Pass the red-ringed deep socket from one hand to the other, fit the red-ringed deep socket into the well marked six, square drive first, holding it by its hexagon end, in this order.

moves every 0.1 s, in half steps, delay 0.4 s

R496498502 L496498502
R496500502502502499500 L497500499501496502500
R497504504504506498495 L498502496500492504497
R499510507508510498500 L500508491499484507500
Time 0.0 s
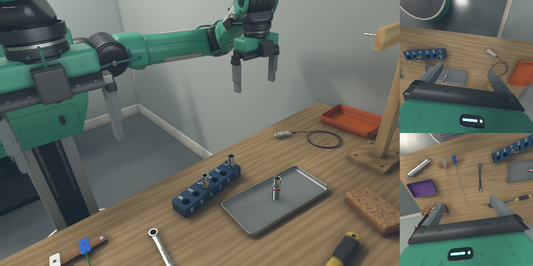C531 R455550325500600500584500554110e365513306 L532570425501600500584500554110e511556506

R501516511514516497497 L500514487499476512500
R503522514518520496500 L501518484499470516500
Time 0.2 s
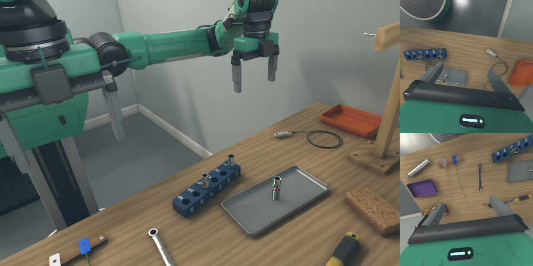C531 R455550325500600500584500554110e365513306 L532570425500600500584500554110e511556506

R503524516520524495496 L500518482499468516496
R503524516520524495500 L501518479499468516500
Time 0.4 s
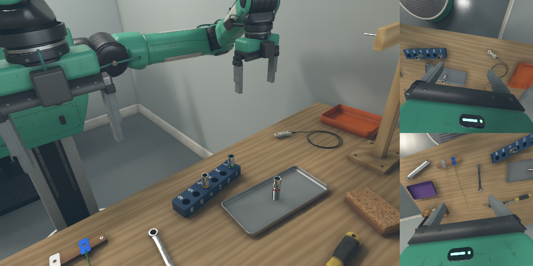C531 R455551325500600502586499552105e365514305 L532571424498600500582502558107e511555506

R503524516520524495496 L501518479499468516497
R503526516520524495500 L502518481499466516500
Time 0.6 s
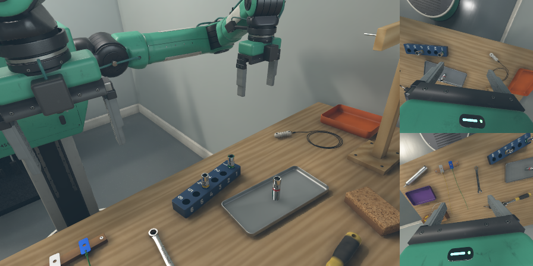C531 R455553326501600506588496548102e364516304 L533573423495600500577504563107e511553506

R504524518520524495496 L502518481499466516500
R504524518520524495500 L501518479499468516500
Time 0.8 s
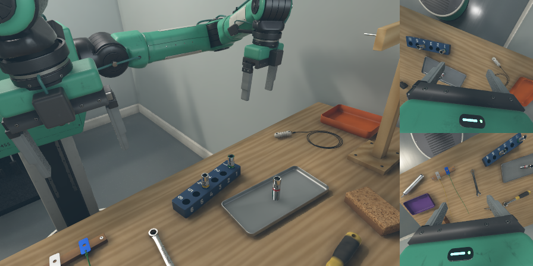C531 R456556328505599515592490537098e364519303 L533575420487599498566510574103e511551505

R505524515520524495496 L501518479499468516496
R505524515522524494500 L501518479499466516500
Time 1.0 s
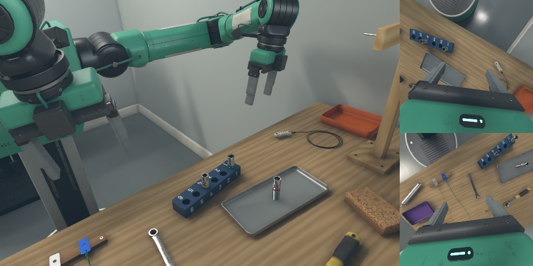C531 R457559330508597521595486527094e362523301 L534578418481598496556514582100e512548505

R503524516522524496496 L502518481497466517500
R505522515521524497500 L504518480497466517500
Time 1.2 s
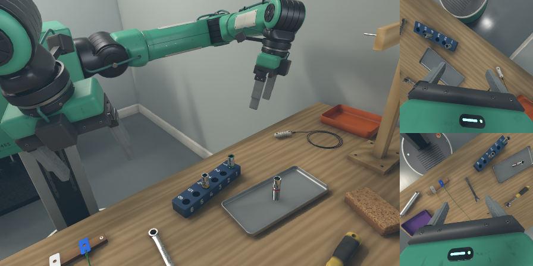C531 R458562332512595528597483518090e361526299 L534580416476597493544518588100e512546504

R505522515520524495496 L503518479500468518495
R505524515520524495500 L503518479500468518500
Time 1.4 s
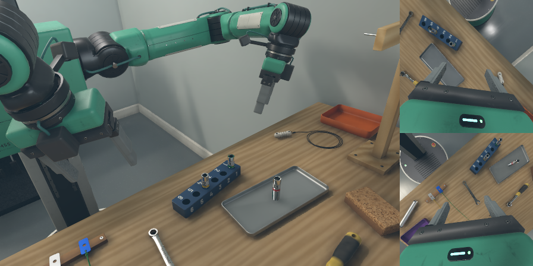C531 R458564333515594532598481510086e359530298 L535582414472595490535520592096e512544504

R504524513520524495496 L503518479499466516500
R507522514520524495500 L504516480499466516500
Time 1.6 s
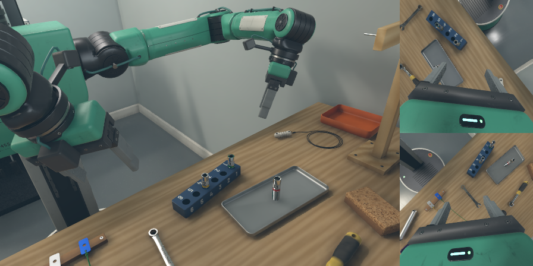C531 R459568335521589539598479496082e357534296 L536585411466593484518523596096e512544503

R506522513520526495496e478530491 L506516479499466516496
R504524513520524495500e480532492 L505518478499468516500
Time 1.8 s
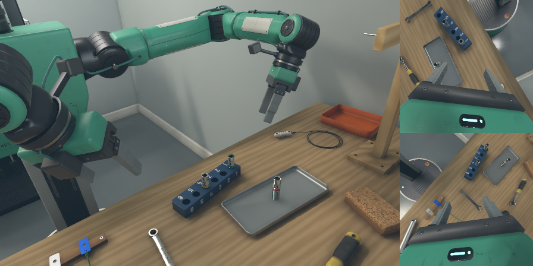C531 R460570337526586544596478486078e356537295 L536587408462590480504523597091e513542502

R504522513520524495496e480534492 L505518478499468516500e505498491
R504522513520524495500e481534494 L506516479499466516500e503510496
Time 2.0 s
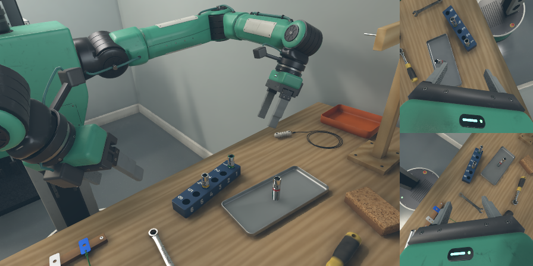C531 R461573338532582547594478475074e354541294 L537589406459588474490524597091e513541502

R506524513520524495496e482536495 L504520480499466516495e501504497
R506522513522524494500e482532495 L505516478499466516500e501494497
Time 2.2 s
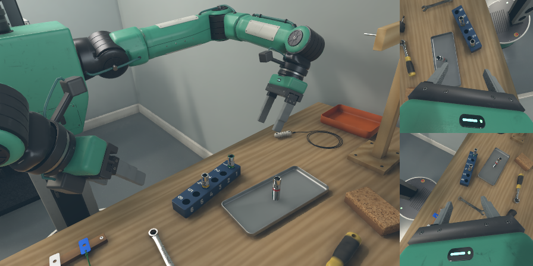C531 R462576340538578550591478465070e351544293 L538591404457585469477523595087e513541501

R506524513522524494496e480532496 L506516479499466516500
R505522511520526495500e486532498 L507516479499468516500
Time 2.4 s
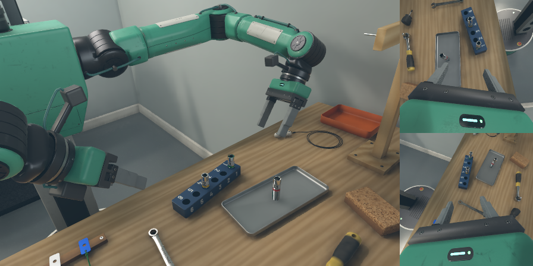C531 R463577341542575552588479458066e349548292 L539593401456583465467522592087e514540501

R505522511520524495496e484532499 L507516479499468516496
R505522511520524495500 L507518479499466516500
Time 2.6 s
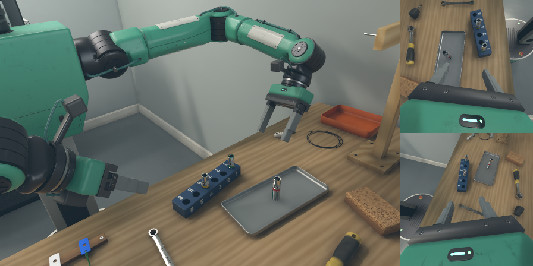C531 R464580342548570553584481448062e346551291 L539595399456580459454519587082e514541501

R505522511520524495497 L507516479499466516500
R505522511520524495500 L506518481499468516500
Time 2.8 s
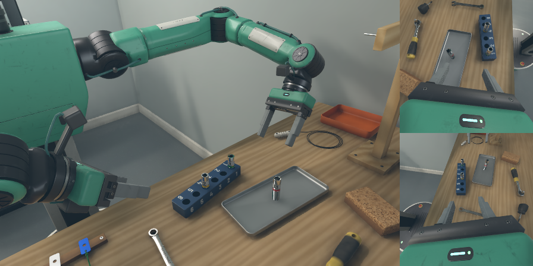C531 R464583343554564554578484440058e344554291 L540597397457577453442516580082e514542501

R504520509518522496500 L506516481499470516497
R504514507514516497500 L504512485499474512500
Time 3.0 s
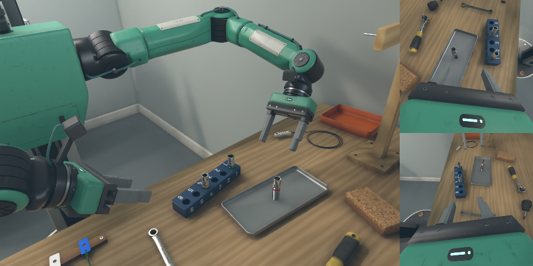C531 R466586345562558553570489430054e342558290 L542600394458574447430511570078e514541500

R500508504508510498500 L504506489499482507500
R499504503504506498500 L500502496498490505500
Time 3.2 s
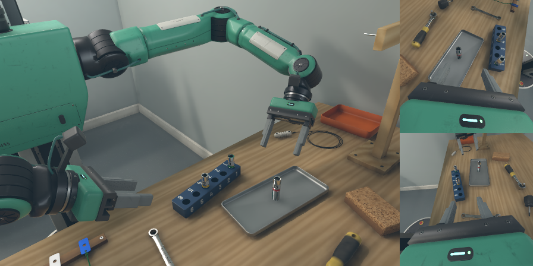C531 R466589346568553551563494423051e340560290 L543602391461571441421507561078e514541500

R498500501
hold
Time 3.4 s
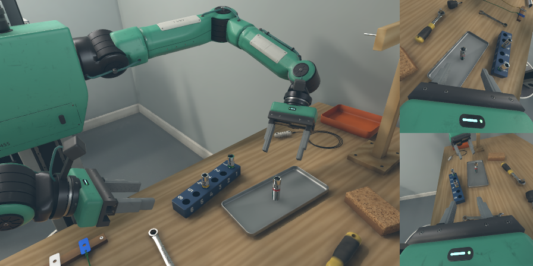C531 R467591347572549549557498418051e339561290 L544605389463569437414502552075e514541499

hold
hold
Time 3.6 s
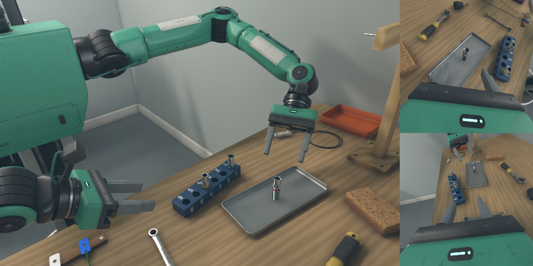C531 R468592347574548548555500416051e339562290 L545605388465567435412500547075e514541499

hold
hold
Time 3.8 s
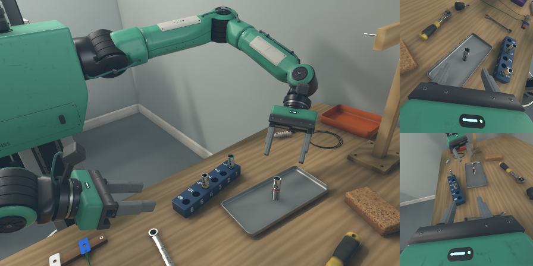C531 R468592347574547548554500416051e339562290 L545606388466567434411500546075e514542499

L495494503
R496496500
L495494503
hold
R496498502
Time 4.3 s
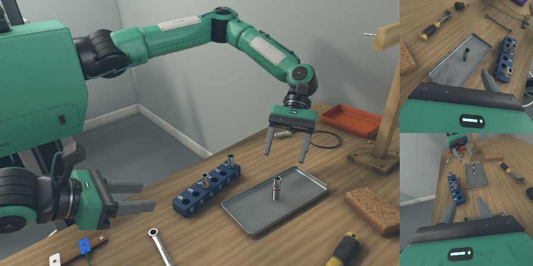C531 R468592347574547548554500416051e339562290 L545606388466567434411500546075e514542499

hold
L496500500500500500494
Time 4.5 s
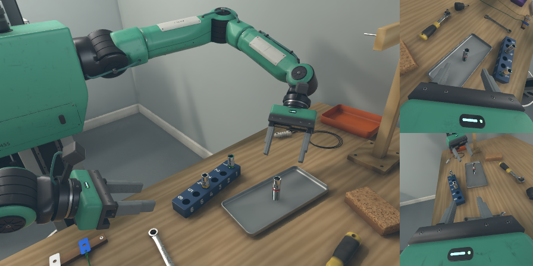C531 R467592347574547548554500416051e338562290 L544605388466567434411500546075e514542500

L491506491
L488516479500500500488
L482528469
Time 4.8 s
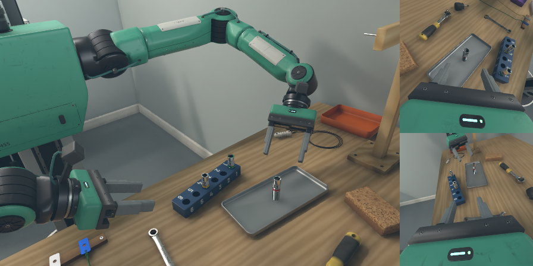C531 R467592347574547548554500416051e338562290 L544605388466567434411500546075e514542500

L479536461501500497488
L478536460
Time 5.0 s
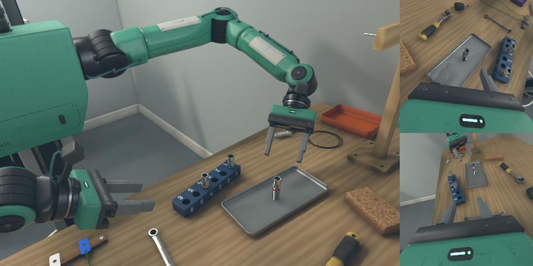C531 R467592347574547548554500416051e338562290 L544606388465567434411499546069e514542500

L479532461500498500497
L483528470
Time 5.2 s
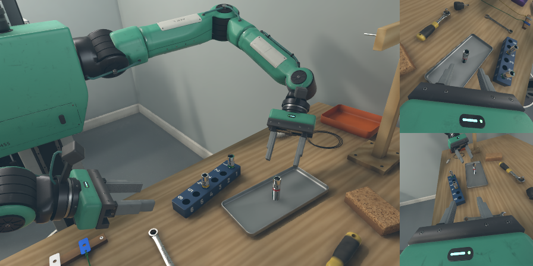C531 R467592347574547548554500416051e338562290 L543608385465567434411499546057e515539497

L487520478
L489516481
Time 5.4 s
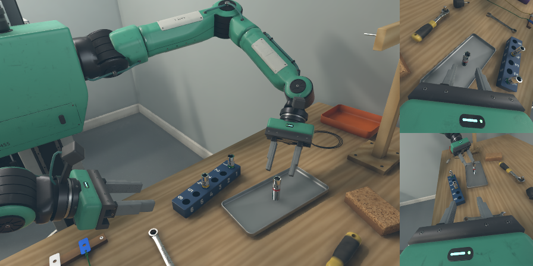C531 R467592347574547548554500416051e338562290 L541613380466567435411500546045e517536492

L489512486
hold
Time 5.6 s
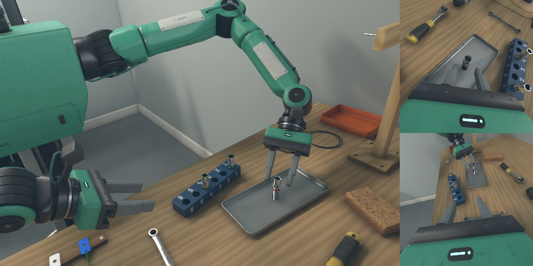C531 R467592347574547548554500416051e338562290 L539616376466567434411499546042e519535486

L496498500499500498497
L498496501499500498460
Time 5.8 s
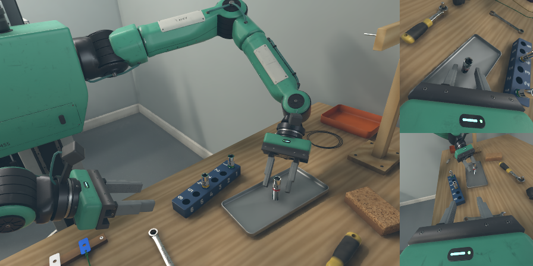C531 R467592347574547548554500416051e338562290 L538619373466567434411499546042e520534483

L498496501500500500461
hold
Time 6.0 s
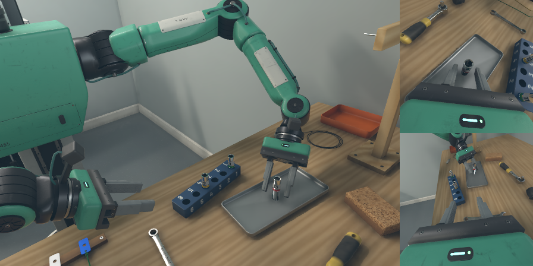C531 R467592347574547548554500416051e338562290 L537620372466567434411499546042e521534481

hold
hold
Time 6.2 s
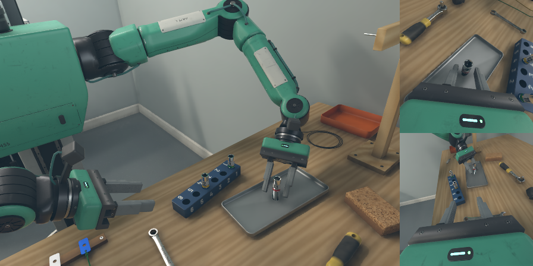C531 R467592347574547548554500416051e338562290 L537620372466567434411500546029e521535481

hold
hold
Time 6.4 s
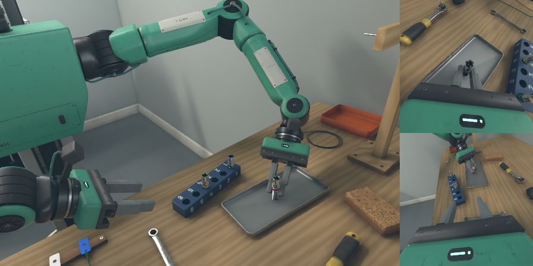C531 R467592347574547548554500416051e338562290 L537620372466567434411500546017e521535481

hold
L498498501
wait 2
L498482501
L498464501
L488450499500502500500
R496498502 L472448493500506500500
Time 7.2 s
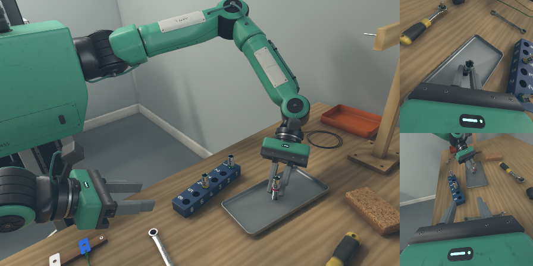C531 R467592347574547548554500416051e338562290 L537620372466567434411500546017e521535480

L446460484500514500500
L420476477500522500500
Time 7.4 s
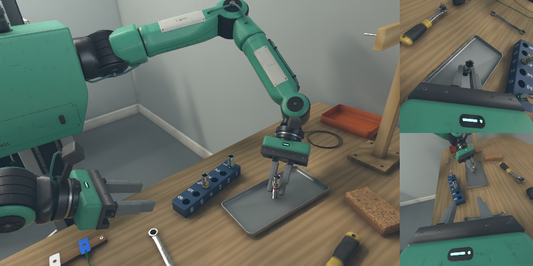C531 R467592347574547548554500416051e338562290 L537618372466567434411500546017e521534481

L402488472500524500500
L397494470500526500500
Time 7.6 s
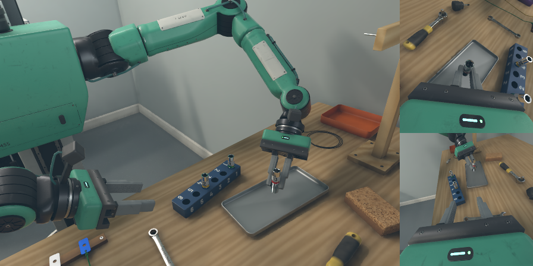C531 R467592347574547548554500416051e338562290 L536613372465567434411500547017e520533483

L395496471498526501500
L395498471498526501500
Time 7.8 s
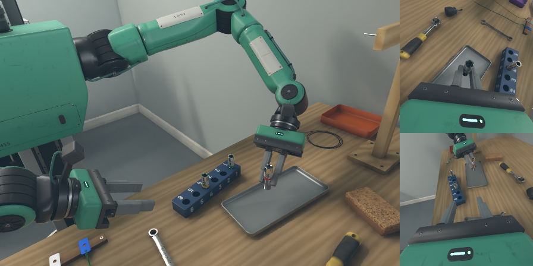C531 R467592347574547548554500416051e338562290 L529610369461567437415500552017e519531483

L397496470500526500500
L397496472500526500500
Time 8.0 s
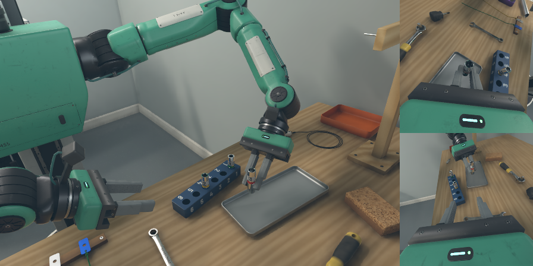C531 R467592347574547548554500416051e338562290 L518609366456567441420500560017e520528480

L402496472500524500500
L410496475498522501500
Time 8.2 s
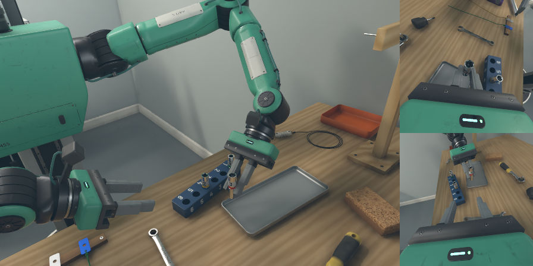C531 R467592347574547548554500416051e338562290 L507609363450567445426500567017e521527475

L431496482498518501500
L457498490500512500500
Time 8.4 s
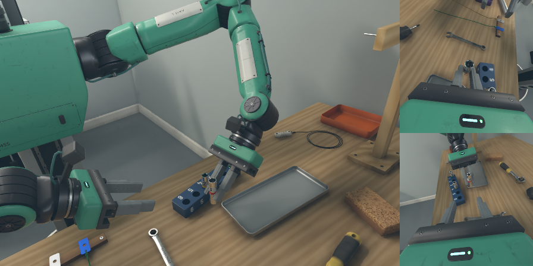C531 R467592347574547548554500416051e338562290 L496609359445567451433500574017e521525469

L480496496
hold
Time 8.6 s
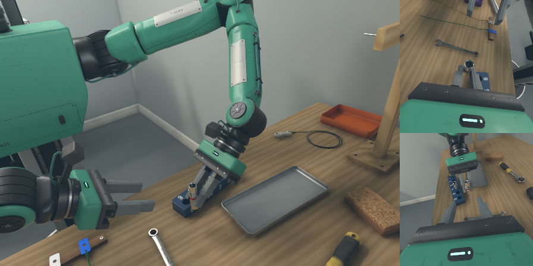C531 R467592347574547548554500416051e338562290 L486609356441567456440500580017e522523462

hold
L498498501
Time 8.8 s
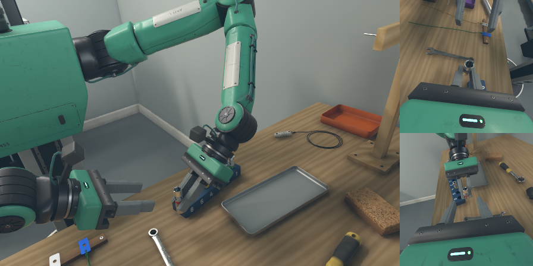C531 R467592347574547548554500416051e338562290 L479609354438567459445500584017e522523457

hold
hold
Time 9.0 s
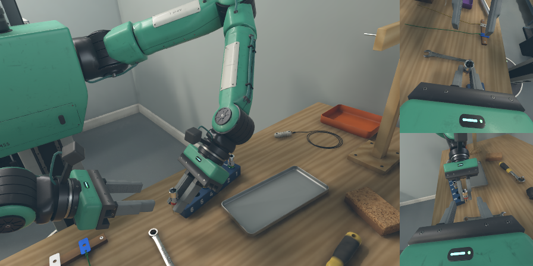C531 R467592347574547548554500416051e339562290 L478609354437567460446500584017e521522455

hold
R507504510500500500496
R519510520500500500490
R530518530
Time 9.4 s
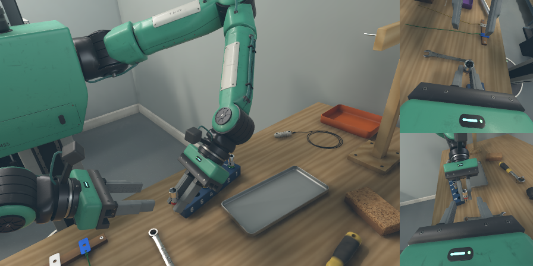C531 R467592347574547548554500416051e338562290 L478609354437567460446500584017e522522455

R536522533500502500497
R535520530
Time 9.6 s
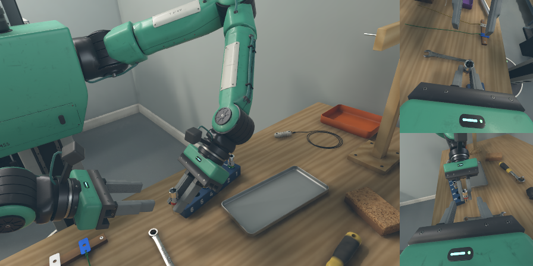C531 R467592347574547548554500416051e338562290 L478609354437567460446500584017e521522455

R527516523
R520512519
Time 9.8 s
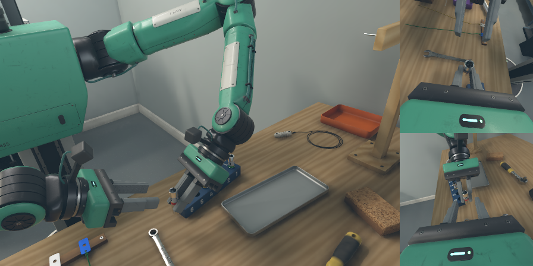C531 R470594350574547548554500416041e341562291 L478609354437567460446500584017e521522455

R516510514
R509506509
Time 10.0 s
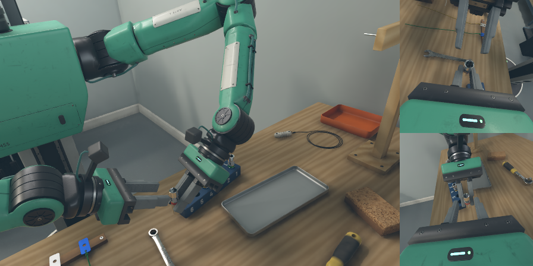C531 R475597353574548547554500416038e346563292 L478609354437567460446500584017e521522455

R502502504500500500497
R497498499500500500497
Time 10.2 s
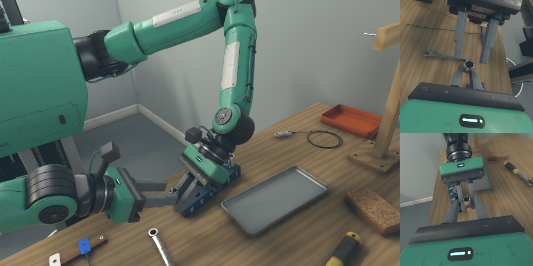C531 R478598356574548547554500416038e350563293 L478609354437567460446500584017e521522455

R496498500500500500465
hold
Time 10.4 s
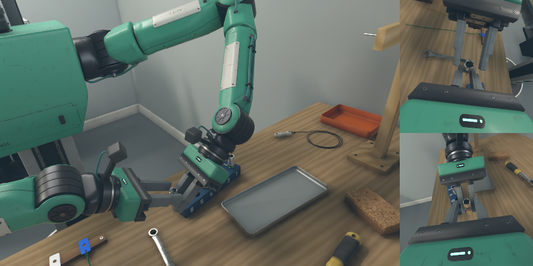C531 R480599357574548547554500416038e353564294 L478609354437567460446500584017e521522455

hold
hold
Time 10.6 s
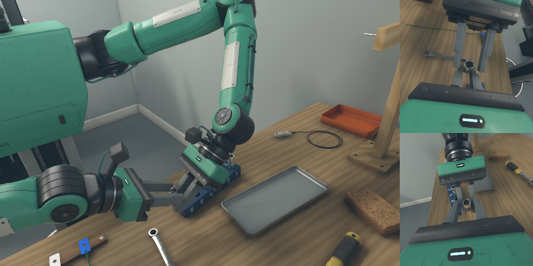C531 R480600357574548547554500416035e354564295 L478609354437567460446500584017e521522455

hold
hold
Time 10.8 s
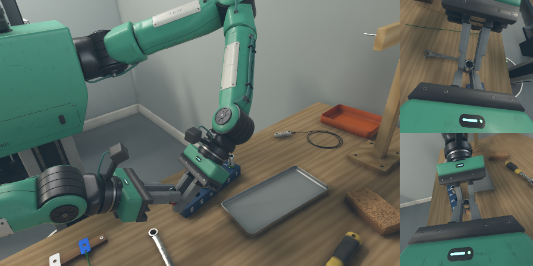C531 R480600357574548547554500416017e353564295 L478609354437567460446500584017e521522455

L497496499500500500528
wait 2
R498496501
L504496507
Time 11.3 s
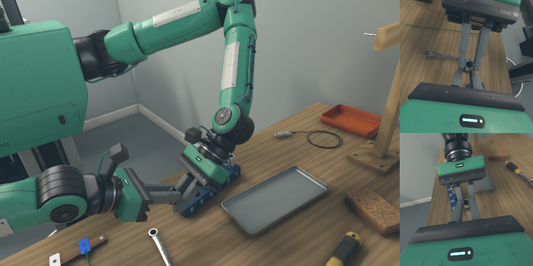C531 R480600357574548547553500416017e353564295 L478609354437567460446500584017e521522455

L516492514
L532484524500500500507
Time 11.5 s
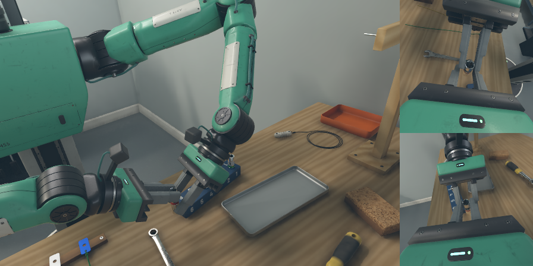C531 R480600357574548547554500416017e353564295 L478609354437567460446500584042e521522455

L547476537498500501500
R500498509 L553470550495500504526
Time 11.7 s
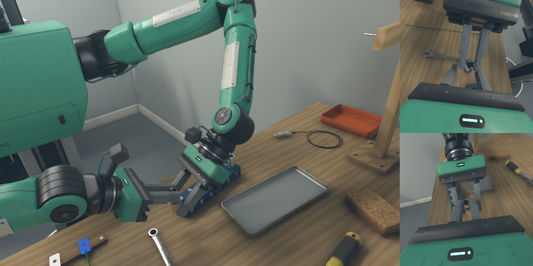C531 R480600357574548547554500416017e353564295 L478609354437567460446500584045e521522455

R505498524e518492505 L552464566491500513500
R511498541e531486509 L549462574488500517528
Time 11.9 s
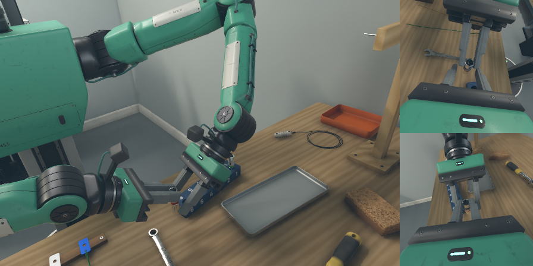C531 R480600357574548547554500416017e353564295 L480608355437567460446500584045e521522457

R516498555499500498500e537486513 L548462575489500519500
R514502551e539494516 L539466561490502516511
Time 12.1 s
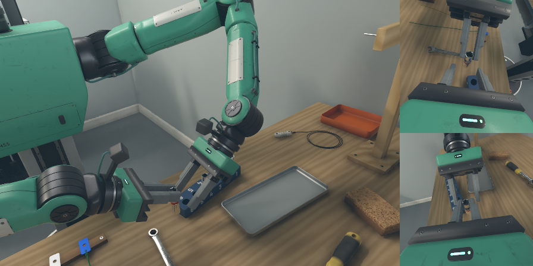C531 R480600357574548547554500416017e353564295 L483607358437567460446500584052e521523463

R509510536e523506511 L525476541493502512500
R502512517e512510507 L511484523
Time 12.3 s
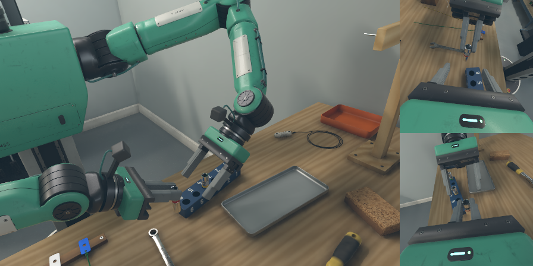C531 R480600358574548547554501416017e355563295 L489603364436564458446500584078e521527473

R498506505
L497496504500500500500
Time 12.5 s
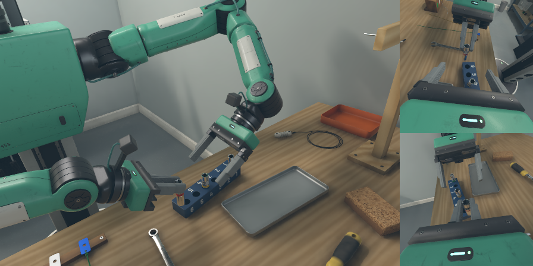C531 R483600365574548547554500416017e359561296 L496598374430556455446500584101e519533484

R496498502
L498498501
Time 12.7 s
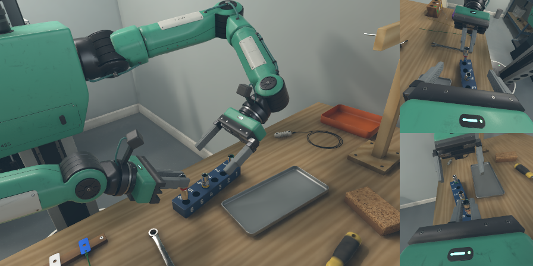C531 R484600368574548547554500416017e362561298 L499596378428552454446500584110e518537490

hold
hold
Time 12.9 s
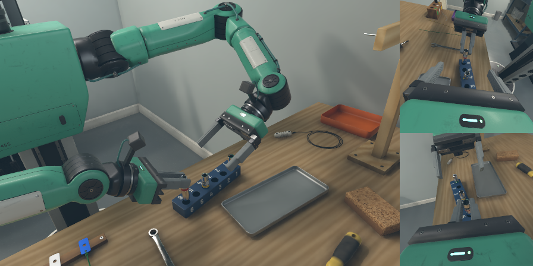C531 R484602369574547547554500416017e363562298 L500595380427550453446500584110e517537491

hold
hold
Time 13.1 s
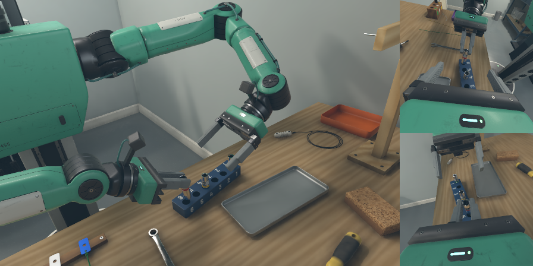C531 R484602369574547547554500416017e363562298 L500595380427550453446500584110e517538492

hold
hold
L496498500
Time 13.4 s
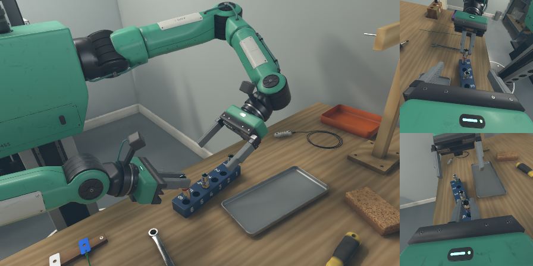C531 R484602369574547547554500416017e363562298 L500595380427550453446500584110e517538491

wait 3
R498498501499500503500
R498500501498500505500
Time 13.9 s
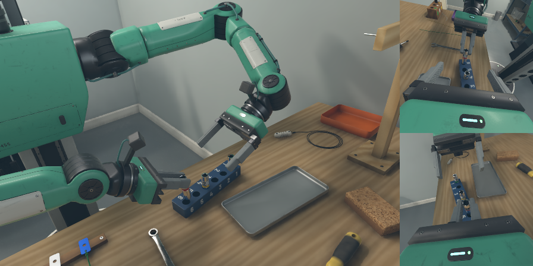C531 R484602369574547547554500416017e363562298 L500595380427550453446500584110e517537491

R496500502495500507500
R496500502492500511500
R496498502494500510500
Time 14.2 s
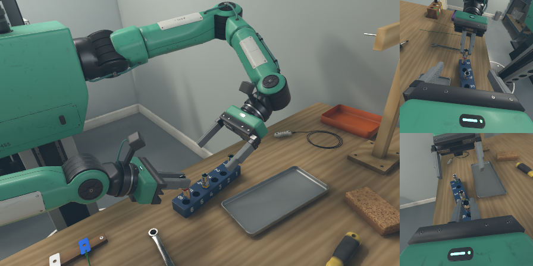C531 R484602369574548547554500416017e363562298 L500595380427550453446500584110e517537491

R496498502495500507500
hold
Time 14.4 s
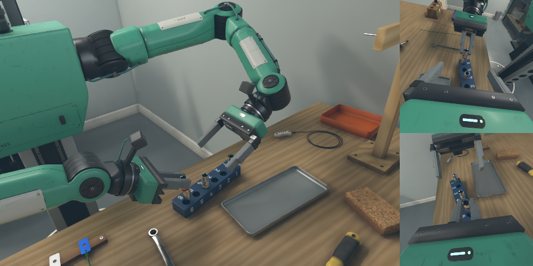C531 R484603369573550547554500416017e363561298 L500595380427550453446500584110e517537491

hold
hold
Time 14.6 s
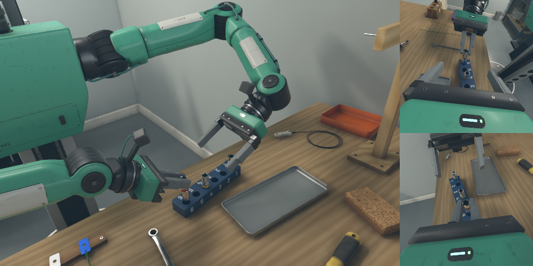C531 R484603369571554545554500416017e364559299 L500595380427550453446500584110e517537491

hold
hold
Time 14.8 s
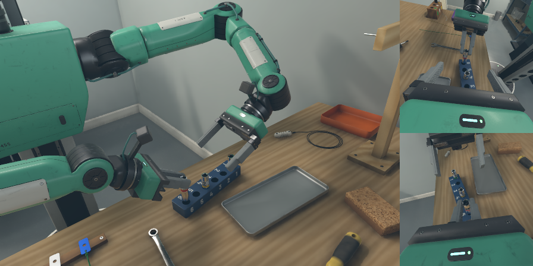C531 R484603369570557544554500416017e365557299 L500595380427550453446500584110e517537491

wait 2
R498504501
R498510501
R498512501
R498512501
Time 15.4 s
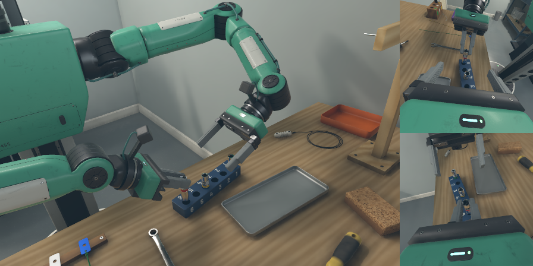C531 R484603369570557544554500416017e366557299 L500595380427550453446500584110e517537491

R496512502
R496512502
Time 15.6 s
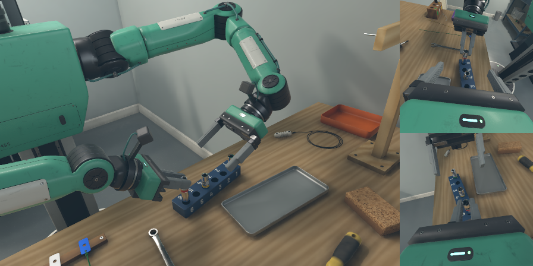C531 R484603369570557544554500416017e366557299 L500595380427550453446500584110e517537491

hold
hold
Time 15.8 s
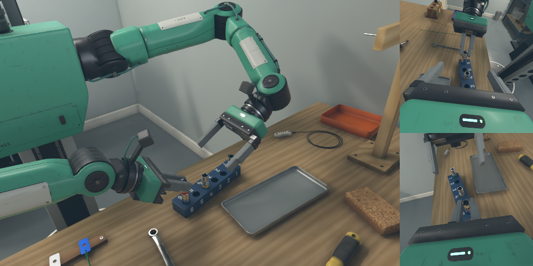C531 R484605369570557544554500416017e366558299 L500595380427550453446500584110e517537491

R496498502
hold
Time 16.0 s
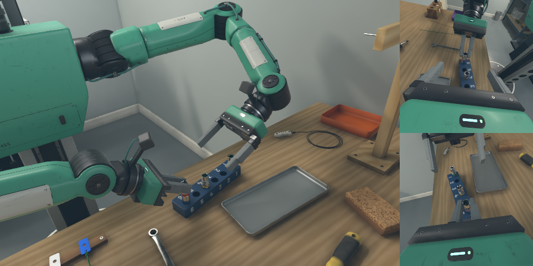C531 R484606369570557544554500416017e366559299 L500595380427550453446500584110e517537491

R496500502
R497506499
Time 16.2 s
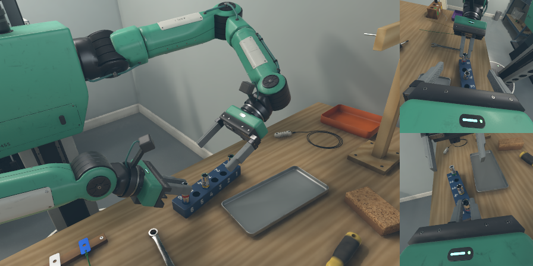C531 R484607369570557544554500416017e366560299 L500595380427550453446500584110e517537491

R497516499
R498520501
R496518502
R496510502
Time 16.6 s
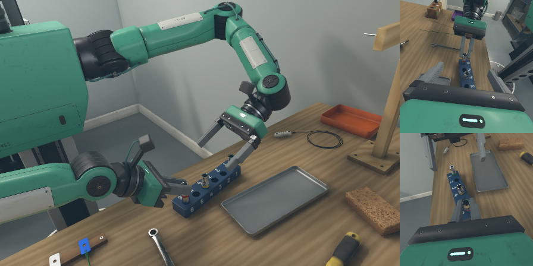C531 R484607369570557544554500416017e366560299 L500595380427550453446500584110e517537491

hold
hold
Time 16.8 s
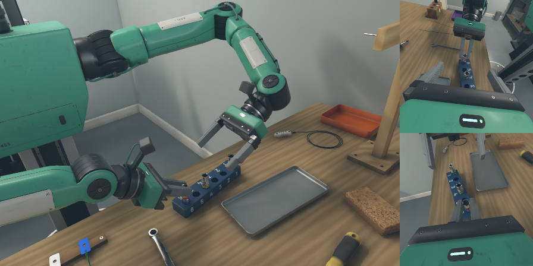C531 R484609369570557544554500416017e366561300 L500595380427550453446500584110e517537491

hold
R498504501499500503523
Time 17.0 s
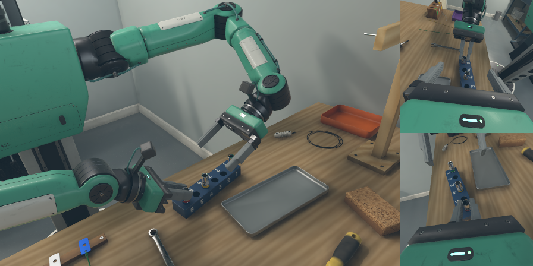C531 R484611369570556544554500416017e366563300 L500595380427550453446500584110e517537491

hold
hold
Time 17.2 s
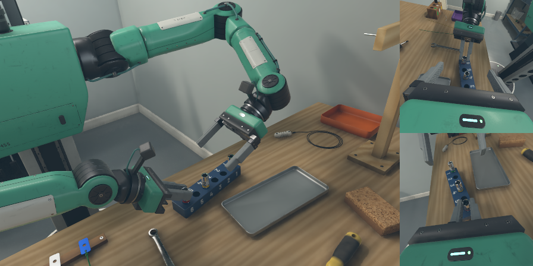C531 R484611369570556544554499416017e366563300 L500595380427550453446500584110e517537491

hold
R491490500 L498494501
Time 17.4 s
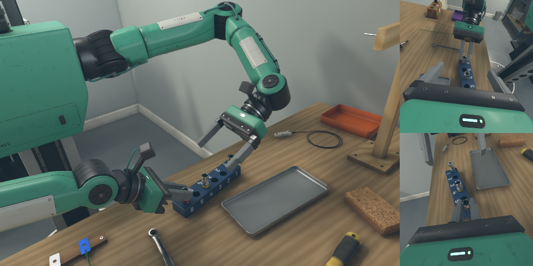C531 R484611369570556544554500416017e366563300 L500595380427550453446500584110e517537491

R484482494e489484492 L500488504
R478474486500500500503 L503482505
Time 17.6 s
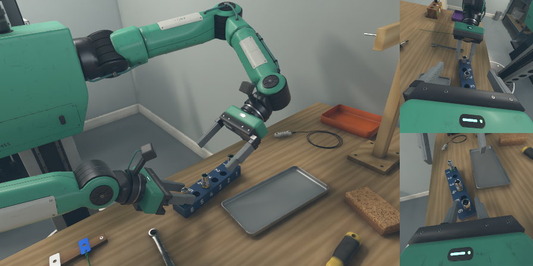C531 R484612369569557544554500416040e366563300 L500595380427550453446500584110e517537491

R470464484 L506474508
R462452481500500500517 L511466508
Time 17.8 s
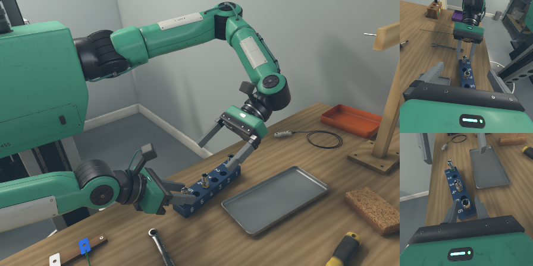C531 R484612369569557544554500416040e366563300 L500595380427550453446500584110e517537491

R455442475 L512460510
R454436474500500500515 L512458510
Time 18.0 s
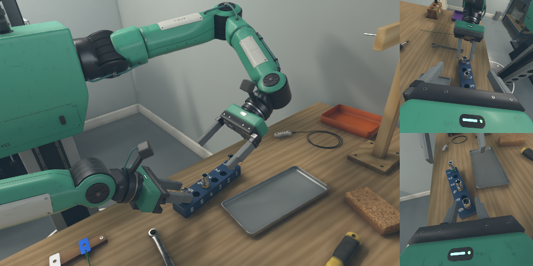C531 R482610368569557544554500416040e365561299 L501594380427550453446500584110e517538492

R454438474e450464480 L512464510
R461448479502500499505e459472484 L508472507e499498503
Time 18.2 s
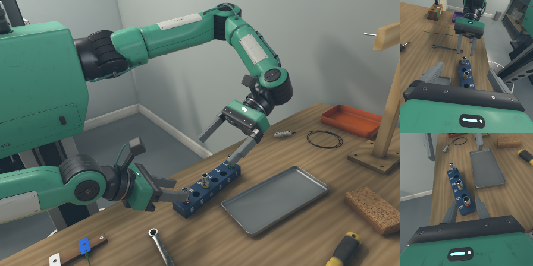C531 R480607367569557544554500416043e362559297 L502592381427550453446500584110e517538493

R473464486 L504480505e501492497
R483480493 L502488504e502490495
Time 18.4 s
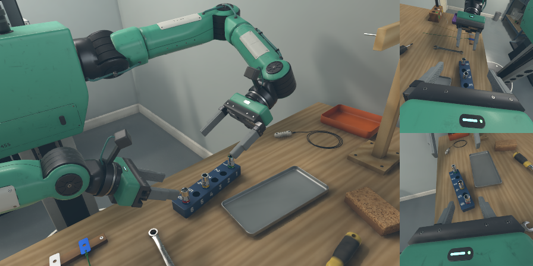C531 R474599363569557544553500415069e357555295 L504587382427550453446500584110e516539495

R492492497
hold
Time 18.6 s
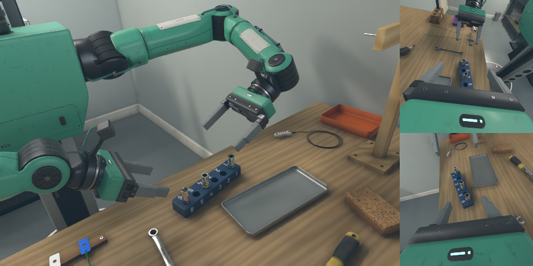C531 R470593360570557544553500415080e351551293 L505584383427550453446500584110e516540496

hold
hold
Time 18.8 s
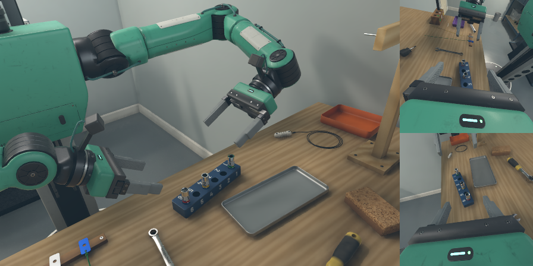C531 R467590359570556544553500415080e348549291 L506582383427550453446500584110e516539496

hold
hold
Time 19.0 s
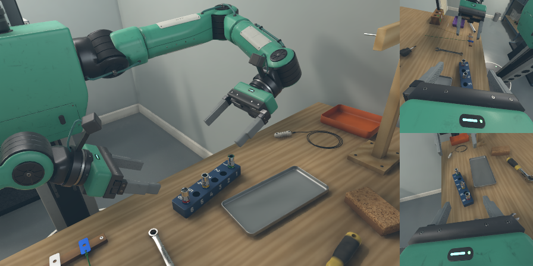C531 R467589359570556544553500415080e347548291 L506582383427550453446500584110e515539497

hold
hold
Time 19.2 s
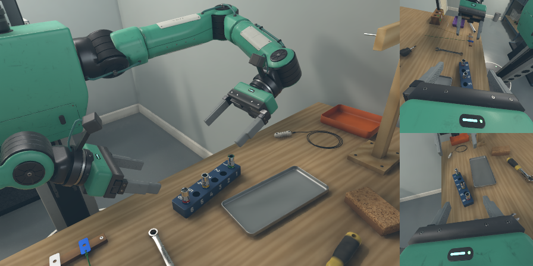C531 R467589359570557544553500415080e347548291 L506582383427550453446500584110e515539497

hold
hold
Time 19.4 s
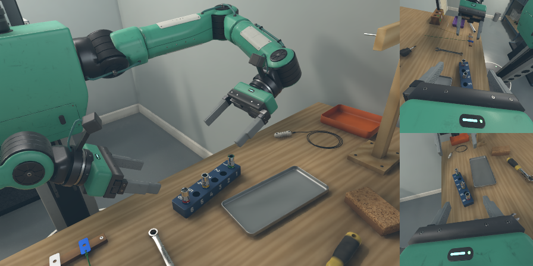C531 R467589359570557544553500415080e347548291 L506582383427550453446500584110e515539497

hold
hold
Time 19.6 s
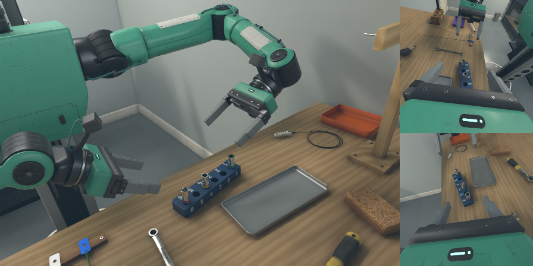C531 R467589359570557544553500415080e347548291 L506582383427550453446500584110e515539497

hold
hold
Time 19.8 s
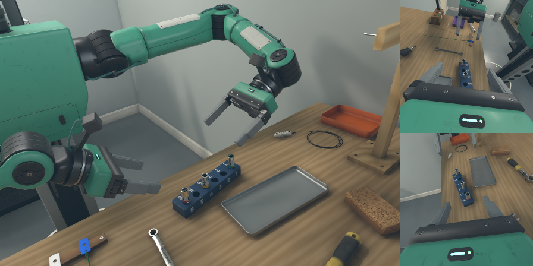C531 R467589359570557544553500415080e347548291 L506582383427550453446500584110e515539497

done
